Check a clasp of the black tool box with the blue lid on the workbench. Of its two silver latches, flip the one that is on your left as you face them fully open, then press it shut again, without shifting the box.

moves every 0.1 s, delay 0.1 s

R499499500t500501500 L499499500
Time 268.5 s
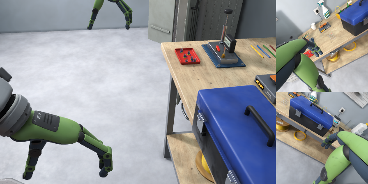C536 R468604331500600500599500512118t515472641i523610644m506610644e352519323 L475598487500600500401500488118t515527641i523390644m506390644e356523503

R503500507500500498500t500506502i500494500m500494500
R508501518501500494500t500511502i500488500m500488500
R517503533501500489500t500511504i500488500m500488500
R524505545502499485500t500512501i500488500m500488500
R526505548502499484500t500510500i500488500m500488500
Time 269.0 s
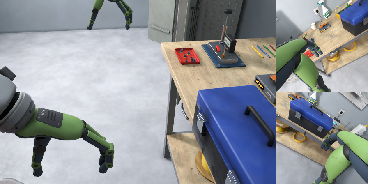C536 R471605334504600501599496512102t515482644i523599644m506600644e353519324 L475598487500600500401500488118t515527641i523390644m506390644e357523503

R523505542502499486500t500505498i500488500m500488500
R518504534502500488500t500504499i500488500m500488500
R515503529501500490500t500506501i500490500m500489500
R514503526501500491500t500508499i500495500m500495500
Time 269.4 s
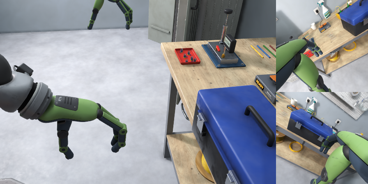C536 R479607348519598503597481512080t515490646i523584644m506585644e357519327 L475598487500600500401500488118t515527641i523390644m506390644e357523503

R513503524501499492500t500508499i500497500m500496500
R511503520501499493500t500506500
R509504517501499494500
R508503515501500495500t500505501i500499500
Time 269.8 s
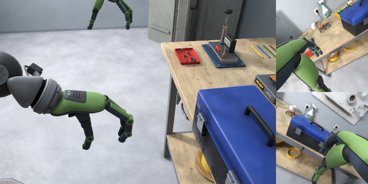C536 R484608355528596504595472512064t515499645i523578644m506578644e360519333 L475598487500600500401500488118t515527641i523390644m506390644e356523502

R508502515501500495500i500497500m500499500e510495547
R508500514501500495500t500501500i500499500m500501500e509497548
R508499513501500494500t500501500m500501500e509498545
R508500513500500494500i500501500
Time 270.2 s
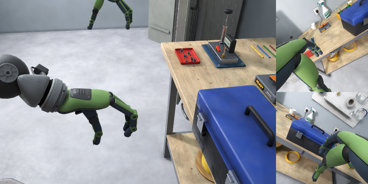C536 R487609360532594505594467512058t515503645i523576644m506577644e363517346 L475598487500600500401500488118t515527641i523390644m506390644e356523503

R514503521501500492500e515504550
R524507533501500488500e524512569
R533510544502500484500
R540513550502500480500
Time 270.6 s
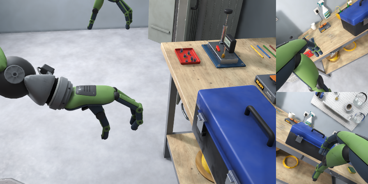C536 R491610366539592507591460512059t515504645i523577644m506578644e367518361 L475598487500600500401500488118t515527641i523390644m506390644e356523503

R543515551502500479500
R545517550502499478500 L498499500
R546519547502499479500
R548522544502499479500e541563566
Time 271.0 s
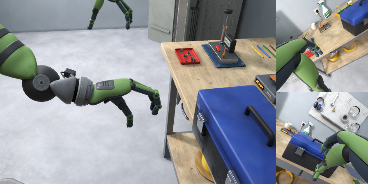C536 R505614382557582509581442511059t515504645i523577644m506578644e378528388 L475598487500600500401500488118t515527641i523390644m506390644e356523503

R550524542503500479500e542569558
R552527539503500479500e543575549
R552528534503499480500e543576537
R550528526502499481500
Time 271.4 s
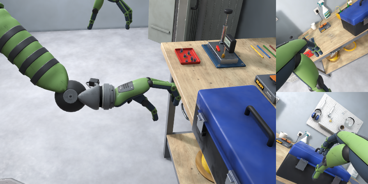C536 R522620395573568511567426510059t515504645i523577644m506578644e390547406 L475598487500600500401500488118t515527641i523390644m506390644e356523503

R544526519502499483500
R537523513502500486500
R525516507502500490500
R514509503
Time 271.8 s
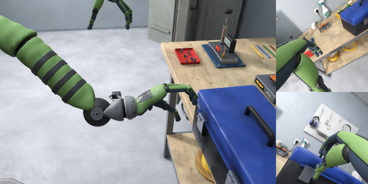C536 R537627403584553513552415508059t515504645i523577644m506578644e402568413 L475598487500600500401500488118t515527641i523390644m506390644e356523503

hold
hold
hold
hold
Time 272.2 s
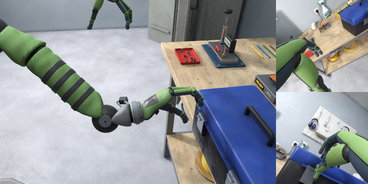C536 R541630404586549514548413508059t515504645i523577644m506578644e405573413 L474598487500600500401500488118t515527641i523390644m506390644e356523503

hold
hold
R499498499
hold
hold
R499498499
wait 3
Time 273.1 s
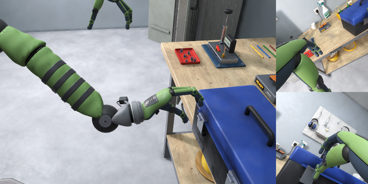C536 R541629404586549514548413508059t515504645i523577644m506578644e405573413 L475598487500600500401500488118t515527641i523390644m506390644e356523503

R508511500501500493500
R516524501502500486500
R519541501502500483500
R514551500502500484500e525572494
R499559498502500489500e517566498
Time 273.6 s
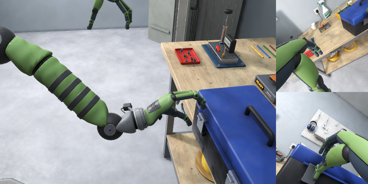C536 R544633404590542514542409507059t515504645i523577644m506578644e409583412 L474598487500600500401500488118t515527641i523390644m506390644e356523503

R485560497e509551501
R476529496501500498500e497516508
R474499495500500502500m500493499e490486511
R483478496499500506500i499484499m500484498
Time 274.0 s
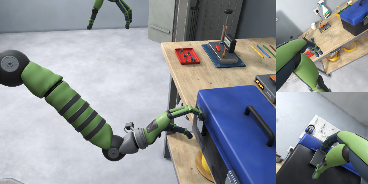C536 R544648404594529515529404504072t515504645i524591645m506591645e413598412 L474598487500600500401500488118t515527641i523390644m506390644e356523503

R494467498498500508500i499482498m500482497 L500499499
R501471499499500507500i499487498m500486497
Ri500499500m500498500
Ri500504501m500504501
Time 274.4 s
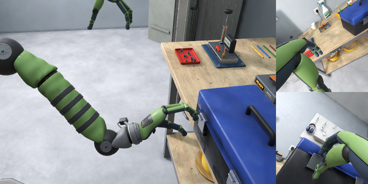C536 R540641403592535515535406506054t515504645i523573643m506573643e409589414 L475598487500600500401500488118t515527641i523390644m506390644e356523503

hold
Ri500503500m500503500
hold
Rm500501500 L500499498500500499500
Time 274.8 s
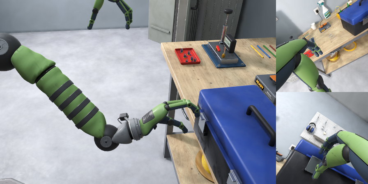C536 R541640404592537515537407506057t515504645i523576644m506576643e409587414 L475598487500600500401500488118t515527641i523390644m506390644e356523503

L509499491499502497500
L520498481499505494500
L535499469498508489500
R499499499 L546499460497511486500
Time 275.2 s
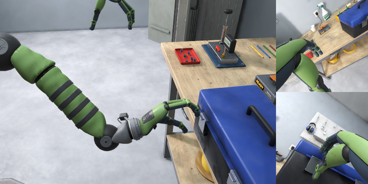C536 R541640404592537515537407506059t515504645i523577644m506577643e409587414 L478598485503600499400503491118t515527641i523390644m506390644e357524502

L552501455496512484500
L555502453496513483500
L556505452496513482500
L557506451496514482500
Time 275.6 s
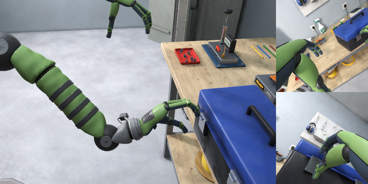C536 R541640404592537515537407506059t515504645i523577644m506577643e409587414 L495598471518598494402518503118t515527641i523390644m506390644e367528499

L557509452496514482500
L557512453496513482500
L556516454496513482500
L556519454496513482500
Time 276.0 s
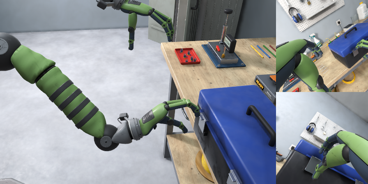C536 R541640404592537515537407506059t515504645i523577644m506577643e409586414 L512600459533594488407534514118t515527641i523390644m506390644e380536496

L555524456496513482500
L554529457496513482500
L550534461496513483500
L547537464496513483500
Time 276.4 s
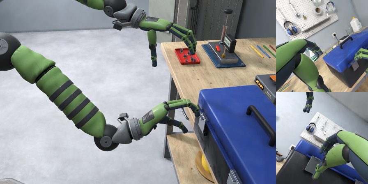C536 R541640403592537515537407506059t515504645i523577644m506577643e409586414 L532608442548585478419553526118t515527641i523390644m506390644e395552494

L540538471496511485500
L533537478496509486500
L527535484497508488500e526599503
L521533488497507489500e521596497
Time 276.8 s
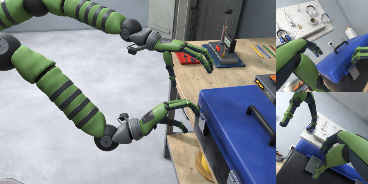C536 R541640403592537515537407506059t515504645i523577644m506577643e409586414 L544618433556577470430564533118t515527641i523390644m506390644e408579497

L517533491497506491500e514590490
L513534494497504492500e509580485
L510535496497502493500e504568483
L506532498
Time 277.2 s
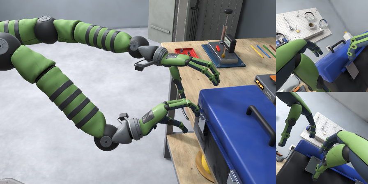C536 R541640404592537515537407506059t515504645i523577644m506577643e409586414 L551628429561570463440571536118t515527641i523390644m506390644e414606495

L502527498
L499524499
L496525500
L495528501
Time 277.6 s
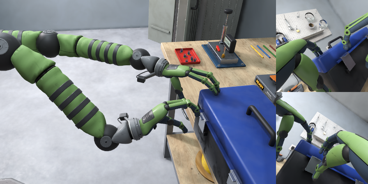C536 R541639404592537515537407506059t515504645i523577644m506577643e409586414 L553638429564567462443574535118t515527641i523388643m506388643e414619492

L495532501
L496529500i500508502m500508502
Li500513504m500513503
Li499519506m500519504
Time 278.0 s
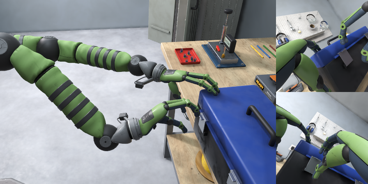C536 R540639403592537515537407506059t515504645i523577644m506577643e409587414 L552642429566564461445577533118t515528641i524375639m506374640e413625494

Li499524507m500522505
Li499527507m500525505
L500517498503501505500i499530508m500528505
Li499533508m500531505
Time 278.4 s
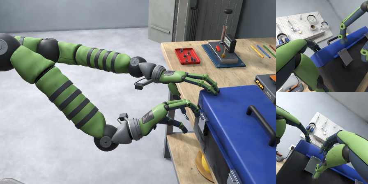C536 R540640403592537515537407506059t515504645i523577644m506577643e409587414 L552642429567563461446578532118t515528641i523375639m506374640e413628494

Li499535507m500534504
Li499537507m499536504
R501499500 Li499538506m499537503
R510497502500501499500 Li499539506m500538503
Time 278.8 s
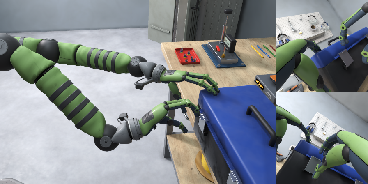C536 R540639403592537515537407506059t515504645i523577644m506577643e409587414 L552641429567562460446578532118t515528641i523379641m506379641e413628493

R519497505500501497500 Li499540505m500539502
R523504506500501495500 Li499541505m500540501
R520516505501500494500 Li499542504m500541500
R511529502 Li499543504m500542500
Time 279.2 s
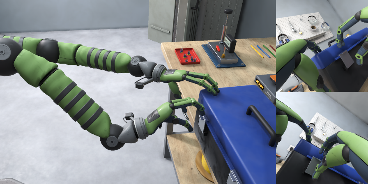C536 R545639404593535514535406505059t515504645i523577644m506577643e411590413 L552640429568562460447578532118t515528641i523382642m506382642e413627493

R502538500e510537495 Li499543504
R496542499e506534498 Lm500540499
R492545498e504532500
R490543498i500491500m500491500
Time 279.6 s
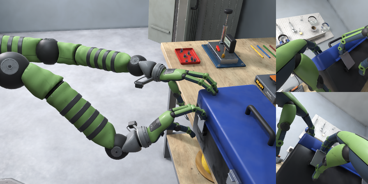C536 R547647405595529515528404504069t515504645i523588644m506588644e414599411 L552639429568562460447579531118t515528641i523387643m506386643e413627493

R488533498i500483500m500483499
R486509497498500506500i499474499m500475498
R485485497498500508500i499468498m499469496
R491469498498500510500i498464497m499465495 L504531501i497536502
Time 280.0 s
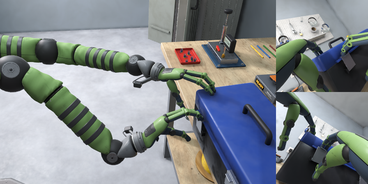C536 R543649404595527515527404504077t515504645i524596644m506597645e414603411 L551639429568561460448579532118t515528641i525389644m507389643e413628493

R500464499498501511500i498469496m499469494
R505471500498501509500i498481496m500480495 Lm499536499
Ri499492498m500497499
R500490500499500503500i501511502m500512503 Li498538502
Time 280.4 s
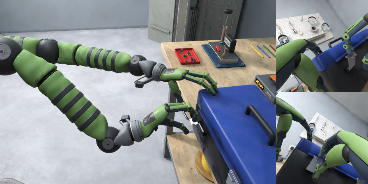C536 R542641404592536514535407505042t515504645i522560640m506561639e410590414 L552639429568561460447579531118t515528641i523388643m506388643e413628493

Ri501516503m500515504e497497502
Ri501514503m500511503
R500499500i500507501
hold
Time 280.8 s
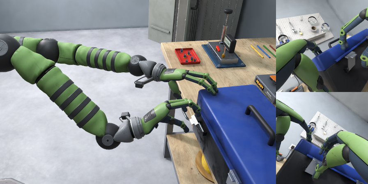C536 R542640404592538514537407506057t515504645i523575644m506576643e409587414 L552639429568561460447579531118t515528641i523388643m505388643e413627493

Rm500501500
hold
Li499538502m501537499
hold
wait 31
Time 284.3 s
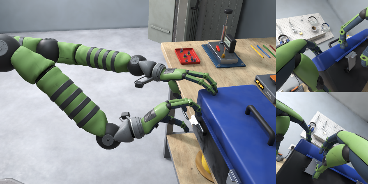C536 R542639404592538514537407506058t515504645i523577643m506577644e409588414 L552639429568561460447579531118t515528641i523388643m506388643e413627493

hold
hold
hold
hold
hold
hold
hold
hold
hold
hold
hold
Lm500537498
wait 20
Lm500536499
hold
hold
R502504500
R504509501501499500500
R505515501
R503517501
R497518500
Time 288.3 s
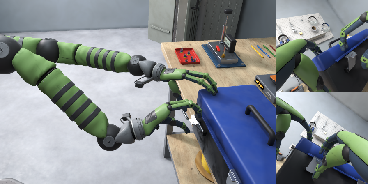C536 R543641404592538514537407506058t515504645i523577643m506577644e410589413 L552639429568561460447579531118t515528641i523388643m506388643e413627493

R491518499
R487518498
R485517498
R486518498
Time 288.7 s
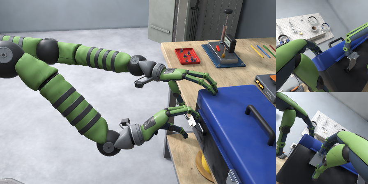C536 R541647404592537515537407506059t515504645i523577643m506578644e411592414 L552639429568561460447579531118t515528641i523388643m506388643e413627493

R488519498e499511505
R492521499e501514503
R496523499e503518501
R499520500e503515499
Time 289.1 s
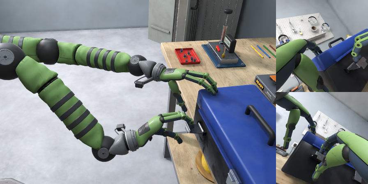C536 R538653404592538515537407506059t515504645i523577643m506578644e410595415 L552639429568561460447579531118t515528641i523388643m506388643e413627493

R500515500e503513499
R500509500
hold
Ri500498500
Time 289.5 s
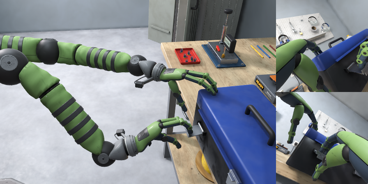C536 R537657404592537515537407506060t515504645i523579644m506579644e411599415 L552639429568561460447579531118t515528641i523388643m506388643e413627493

Rm501498500
hold
Ri500497500m500497499
Ri500496500m500497499
hold
Ri500495500
Rm500497499
hold
Ri500496499
Ri500496499
Ri500496499
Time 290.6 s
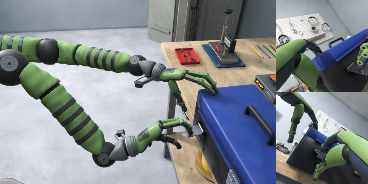C536 R538658404591538515537407506059t515504645i523578644m506578644e411599415 L552639429568561460447579531118t515528641i523388643m506388643e413628493

Rm499497499 Lm499536499
hold
Ri499496499
Rm500497500
hold
Ri500496499
hold
hold
hold
Ri500495499 Lm500536499
hold
hold
Ri499496499
hold
hold
hold
Ri500495500
Rm501498499
hold
hold
Rm500499499
hold
Ri499496499
hold
hold
hold
Rm499498500
hold
hold
hold
Ri500495499
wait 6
Li498538502
Rm501498500
hold
hold
Rm500499499
R499498500500500497500t500496499i499500500m500504499
R500491500501500490500t500492499i499505500m500509499
R503483500503500482500i500506500m500509500
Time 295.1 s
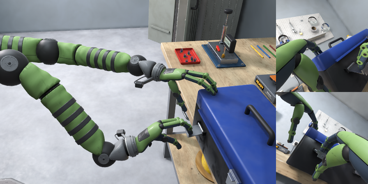C536 R538658404591538515537407506059t515504645i523577644m507578644e412599415 L552639429568561460447579531118t515528641i523388643m506388643e413628493

R507478501503500477500i500506500
R511477501504500477500m499501500
R509479501503500481500i500502500
R505480500502500487500m500499500
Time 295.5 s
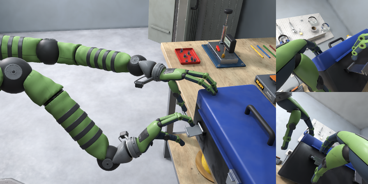C536 R539653404596522515521402503074t515496644i523584644m507587643e414606412 L552639429568561460447579531118t515528641i523388643m506388643e413627493

R500479500
R497478500
R496475500
R499474500500500500500t500502500e495482506
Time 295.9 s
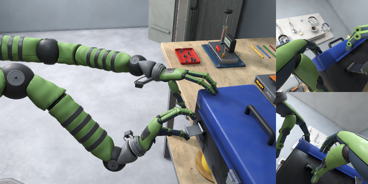C536 R541645404598508516507400501076t515495644i523585644m506586643e415607410 L552639429568561460447579531118t515528641i523388643m506388643e413628493

R503473500500500502500e495480505
R508474502499500505500
R511474502499500509500t500502500
R514476502498500513500
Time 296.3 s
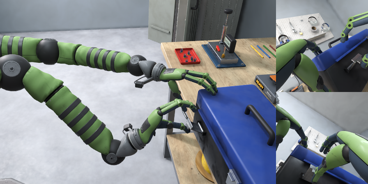C536 R541637404598509516509400501074t515496644i523585644m506586643e413601412 L552639429568561460447579531118t515528641i523388643m506388643e413628493

R516478502498500516500
R517481502497500518500
R518484502497500519500t499499499
R516487502497500520500t499498499
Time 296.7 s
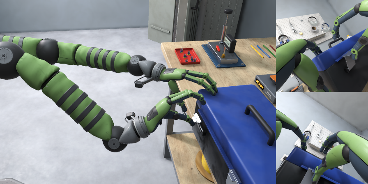C536 R546631405596524516523403503072t515498645i523585644m506586643e412591412 L552639429568561460447579531118t515528641i523388643m506388643e413628493

R510493500497500522500
R505499498497500523500
R501506497496500523500e495473493
R501513498497500519500
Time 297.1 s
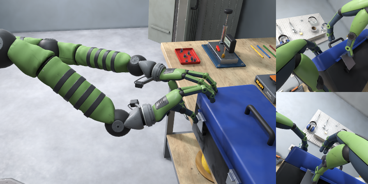C536 R549629405588544515544410507072t515498644i523585644m506586643e410581410 L552639429568561460447579531118t515528641i523388643m506388643e413628493

R501521499498500513500
R501527500
R502531500
R502533500t500498500
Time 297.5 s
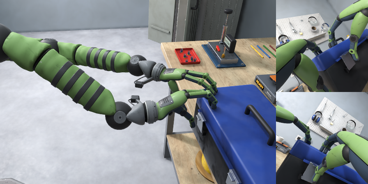C536 R549634405580558513558419509075t515498644i523587644m506588643e410577408 L552639429568561460447579531118t515528641i523388643m506388643e413628493

R503531500i500495501m500493501
Ri500491501m500489501 L500529500
Ri500487501m499485501
Ri500483501m499482501
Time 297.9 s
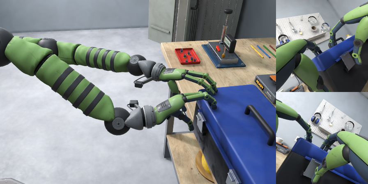C536 R548637405583555514554416508085t515496644i523596643m506597643e411581409 L552639429568562460447579531118t515528641i523388643m505388643e413627492

R505523499i500481500m499479500
Ri500479500m500477500
Ri500478500m500476499
Ri500477500m500475499
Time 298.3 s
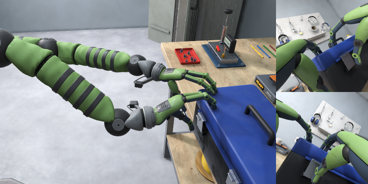C536 R549636405583554514553416508084t515496644i523594643m506596644e411581409 L552639429568562460447579531118t515528641i523388643m505388643e413627492

R504525500i500477499m499474498
Ri499476499m499473498 Li499538502
Ri499475499m499472497 Lm501536499
Ri499475498m499471496
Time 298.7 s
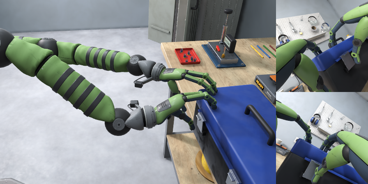C536 R549636405583553514553415508081t515496644i524591644m506593644e411581409 L552639429568562460447579531118t515528641i523388643m505388643e413627492

Ri499475498m499471496
Ri499475497m499471495
Ri499475497m499470495 Li499538502
Ri499475497m500470494
Ri499475497m500469494
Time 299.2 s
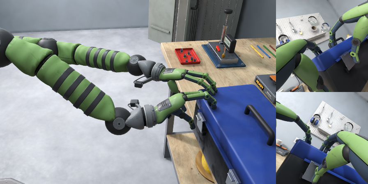C536 R549635405584553514552415508078t515496644i523588644m506590644e411581409 L551639429568562460447579531118t515528641i523388643m506388643e413627493

Ri499475497
Ri499475497m499469494
Ri499475497m499469493
hold
Rm499469492
Rm499469492
Rm500468492
Li499537502
hold
Rm499468492
Rt503518502
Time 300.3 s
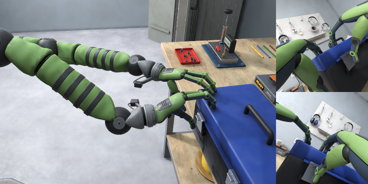C536 R549635405584553515552415508075t515496644i524585644m506587644e411581408 L551639429568561460447579531118t515528641i524389643m507388643e413627493

Rt503520502
Rt503520502
Rt503521500 Li498537502
Rt503521500
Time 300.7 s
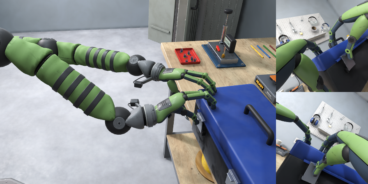C536 R549635405584553515552415508057t517514647i523585644m506587644e411581408 L551639429568561460447579531118t515528641i524389643m507388643e413627493

Rt503521499 Lm500535499
Rt502521498
Rt502522498
Rt502522498
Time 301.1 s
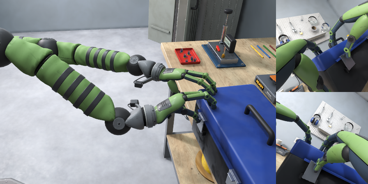C536 R549635405583553515553415508051t519523647i524588644m506590645e411581409 L551639429568562460447579531118t515528641i523388643m506388643e413627493

Rt503522498
hold
hold
Lm500535499
hold
hold
hold
R504528500498501508500
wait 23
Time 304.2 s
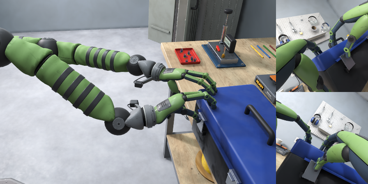C536 R549635405583553514553416508050t519525647i524590644m506591645e411581409 L551639429568562460447579531118t515528641i523388643m506388643e413627492

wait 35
R502524499t501504500i499477498m499474495 L501520500
R500517499t500502500i500491500m500488499 L501511500
R497506498t500499500i500501500m500500501 L500498500i499537502
R493494498t500499500m500501500e492480500 L497487502
R486482497499500506500t500497500i500499500m500500501e487471501 L490478506m501529499
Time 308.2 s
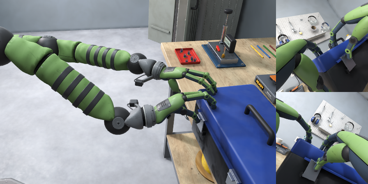C536 R548636404582555514554416509054t519525647i524593644m507594645e410579409 L552637429567563460446578532118t515528641i523394645m506394644e413624493

R477472496t500497500i500499500m500499500e481464503 L482471511i499524500m500521499
R464465494t500493500i500502500m500503500e474456505 L470465518i499514500m500514499
R454464493t498483499i500509500m500509499e469453506 L459462524i500503500m500505500
R445468491t497473497i499514500m499514499e465454507 L450462529i501481500m500482502
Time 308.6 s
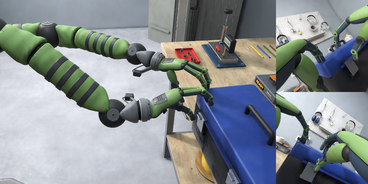C536 R543630404580559513558419509058t519521647i524594644m507595645e405570410 L549630431565566461444575534092t515528641i522421646m507420643e412610502

R441473490t497471498i499514500m499512499e464457506 L446469532i501472499m499475502
R445481490t498475498e466464505 L450477530i500475497m499478500
R453487492t499482498e473472503 L457483525m500485498
R469493494t499488498e483483502 L471491516m500492498
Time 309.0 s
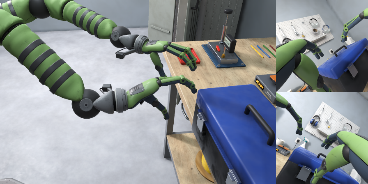C536 R529622401580559513558419509101t516493645i523609644m506609644e393555412 L536620439564566462443575535114t515528641i523398646m506400646e403586518

R483497497t500494498 Li500498500
hold
hold
hold
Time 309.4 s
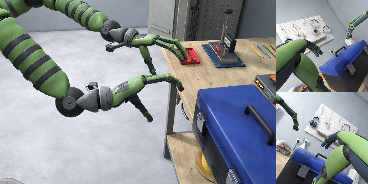C536 R519619400579559513559419509117t515478643i523610644m506610644e389551412 L527617444564567462443574535118t515528641i523390644m506390644e398580524

Ri500499500
Ri500498500m500499500
Ri500497500m500498500
R499501499i500496500m500497500 L498499498
Ri500496500m500496500
R498501499i500496500m500496500
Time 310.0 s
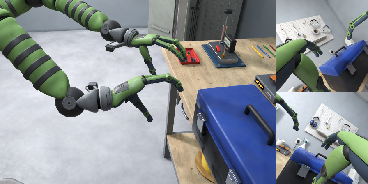C536 R519619400579559513559420509115t515478643i523607644m506608644e389551412 L527617444564567462443574535118t515528641i523389644m506390644e397580524

Rm500496500 L498499498
hold
R499500499
hold
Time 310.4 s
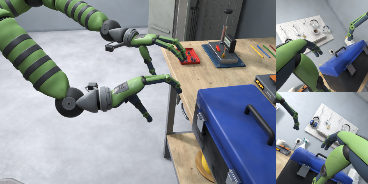C536 R519619400579559513559420509110t515479643i523603644m506603644e389551412 L526616444564567462443574535118t515528641i523389644m506390644e397579524

hold
hold
hold
hold
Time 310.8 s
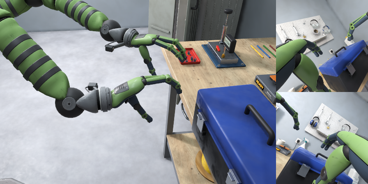C536 R519620399579559513559420509110t515478643i523603644m506603644e389551412 L526616444564567462443574535118t515528641i523389644m506390643e397579524

hold
hold
hold
hold
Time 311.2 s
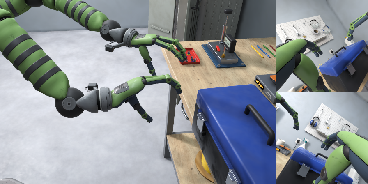C536 R519620399579559513559420509110t515478643i523603644m506603644e389551412 L526616444564567462443574535118t515528641i523389644m506390644e397579524

hold
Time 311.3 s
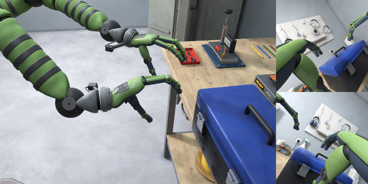C536 R519620399579559513559420509110t515478643i523603644m506603644e389551412 L526617444564567462443574535118t515528641i523390644m506390643e397579524

hold
hold
hold
hold
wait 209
done
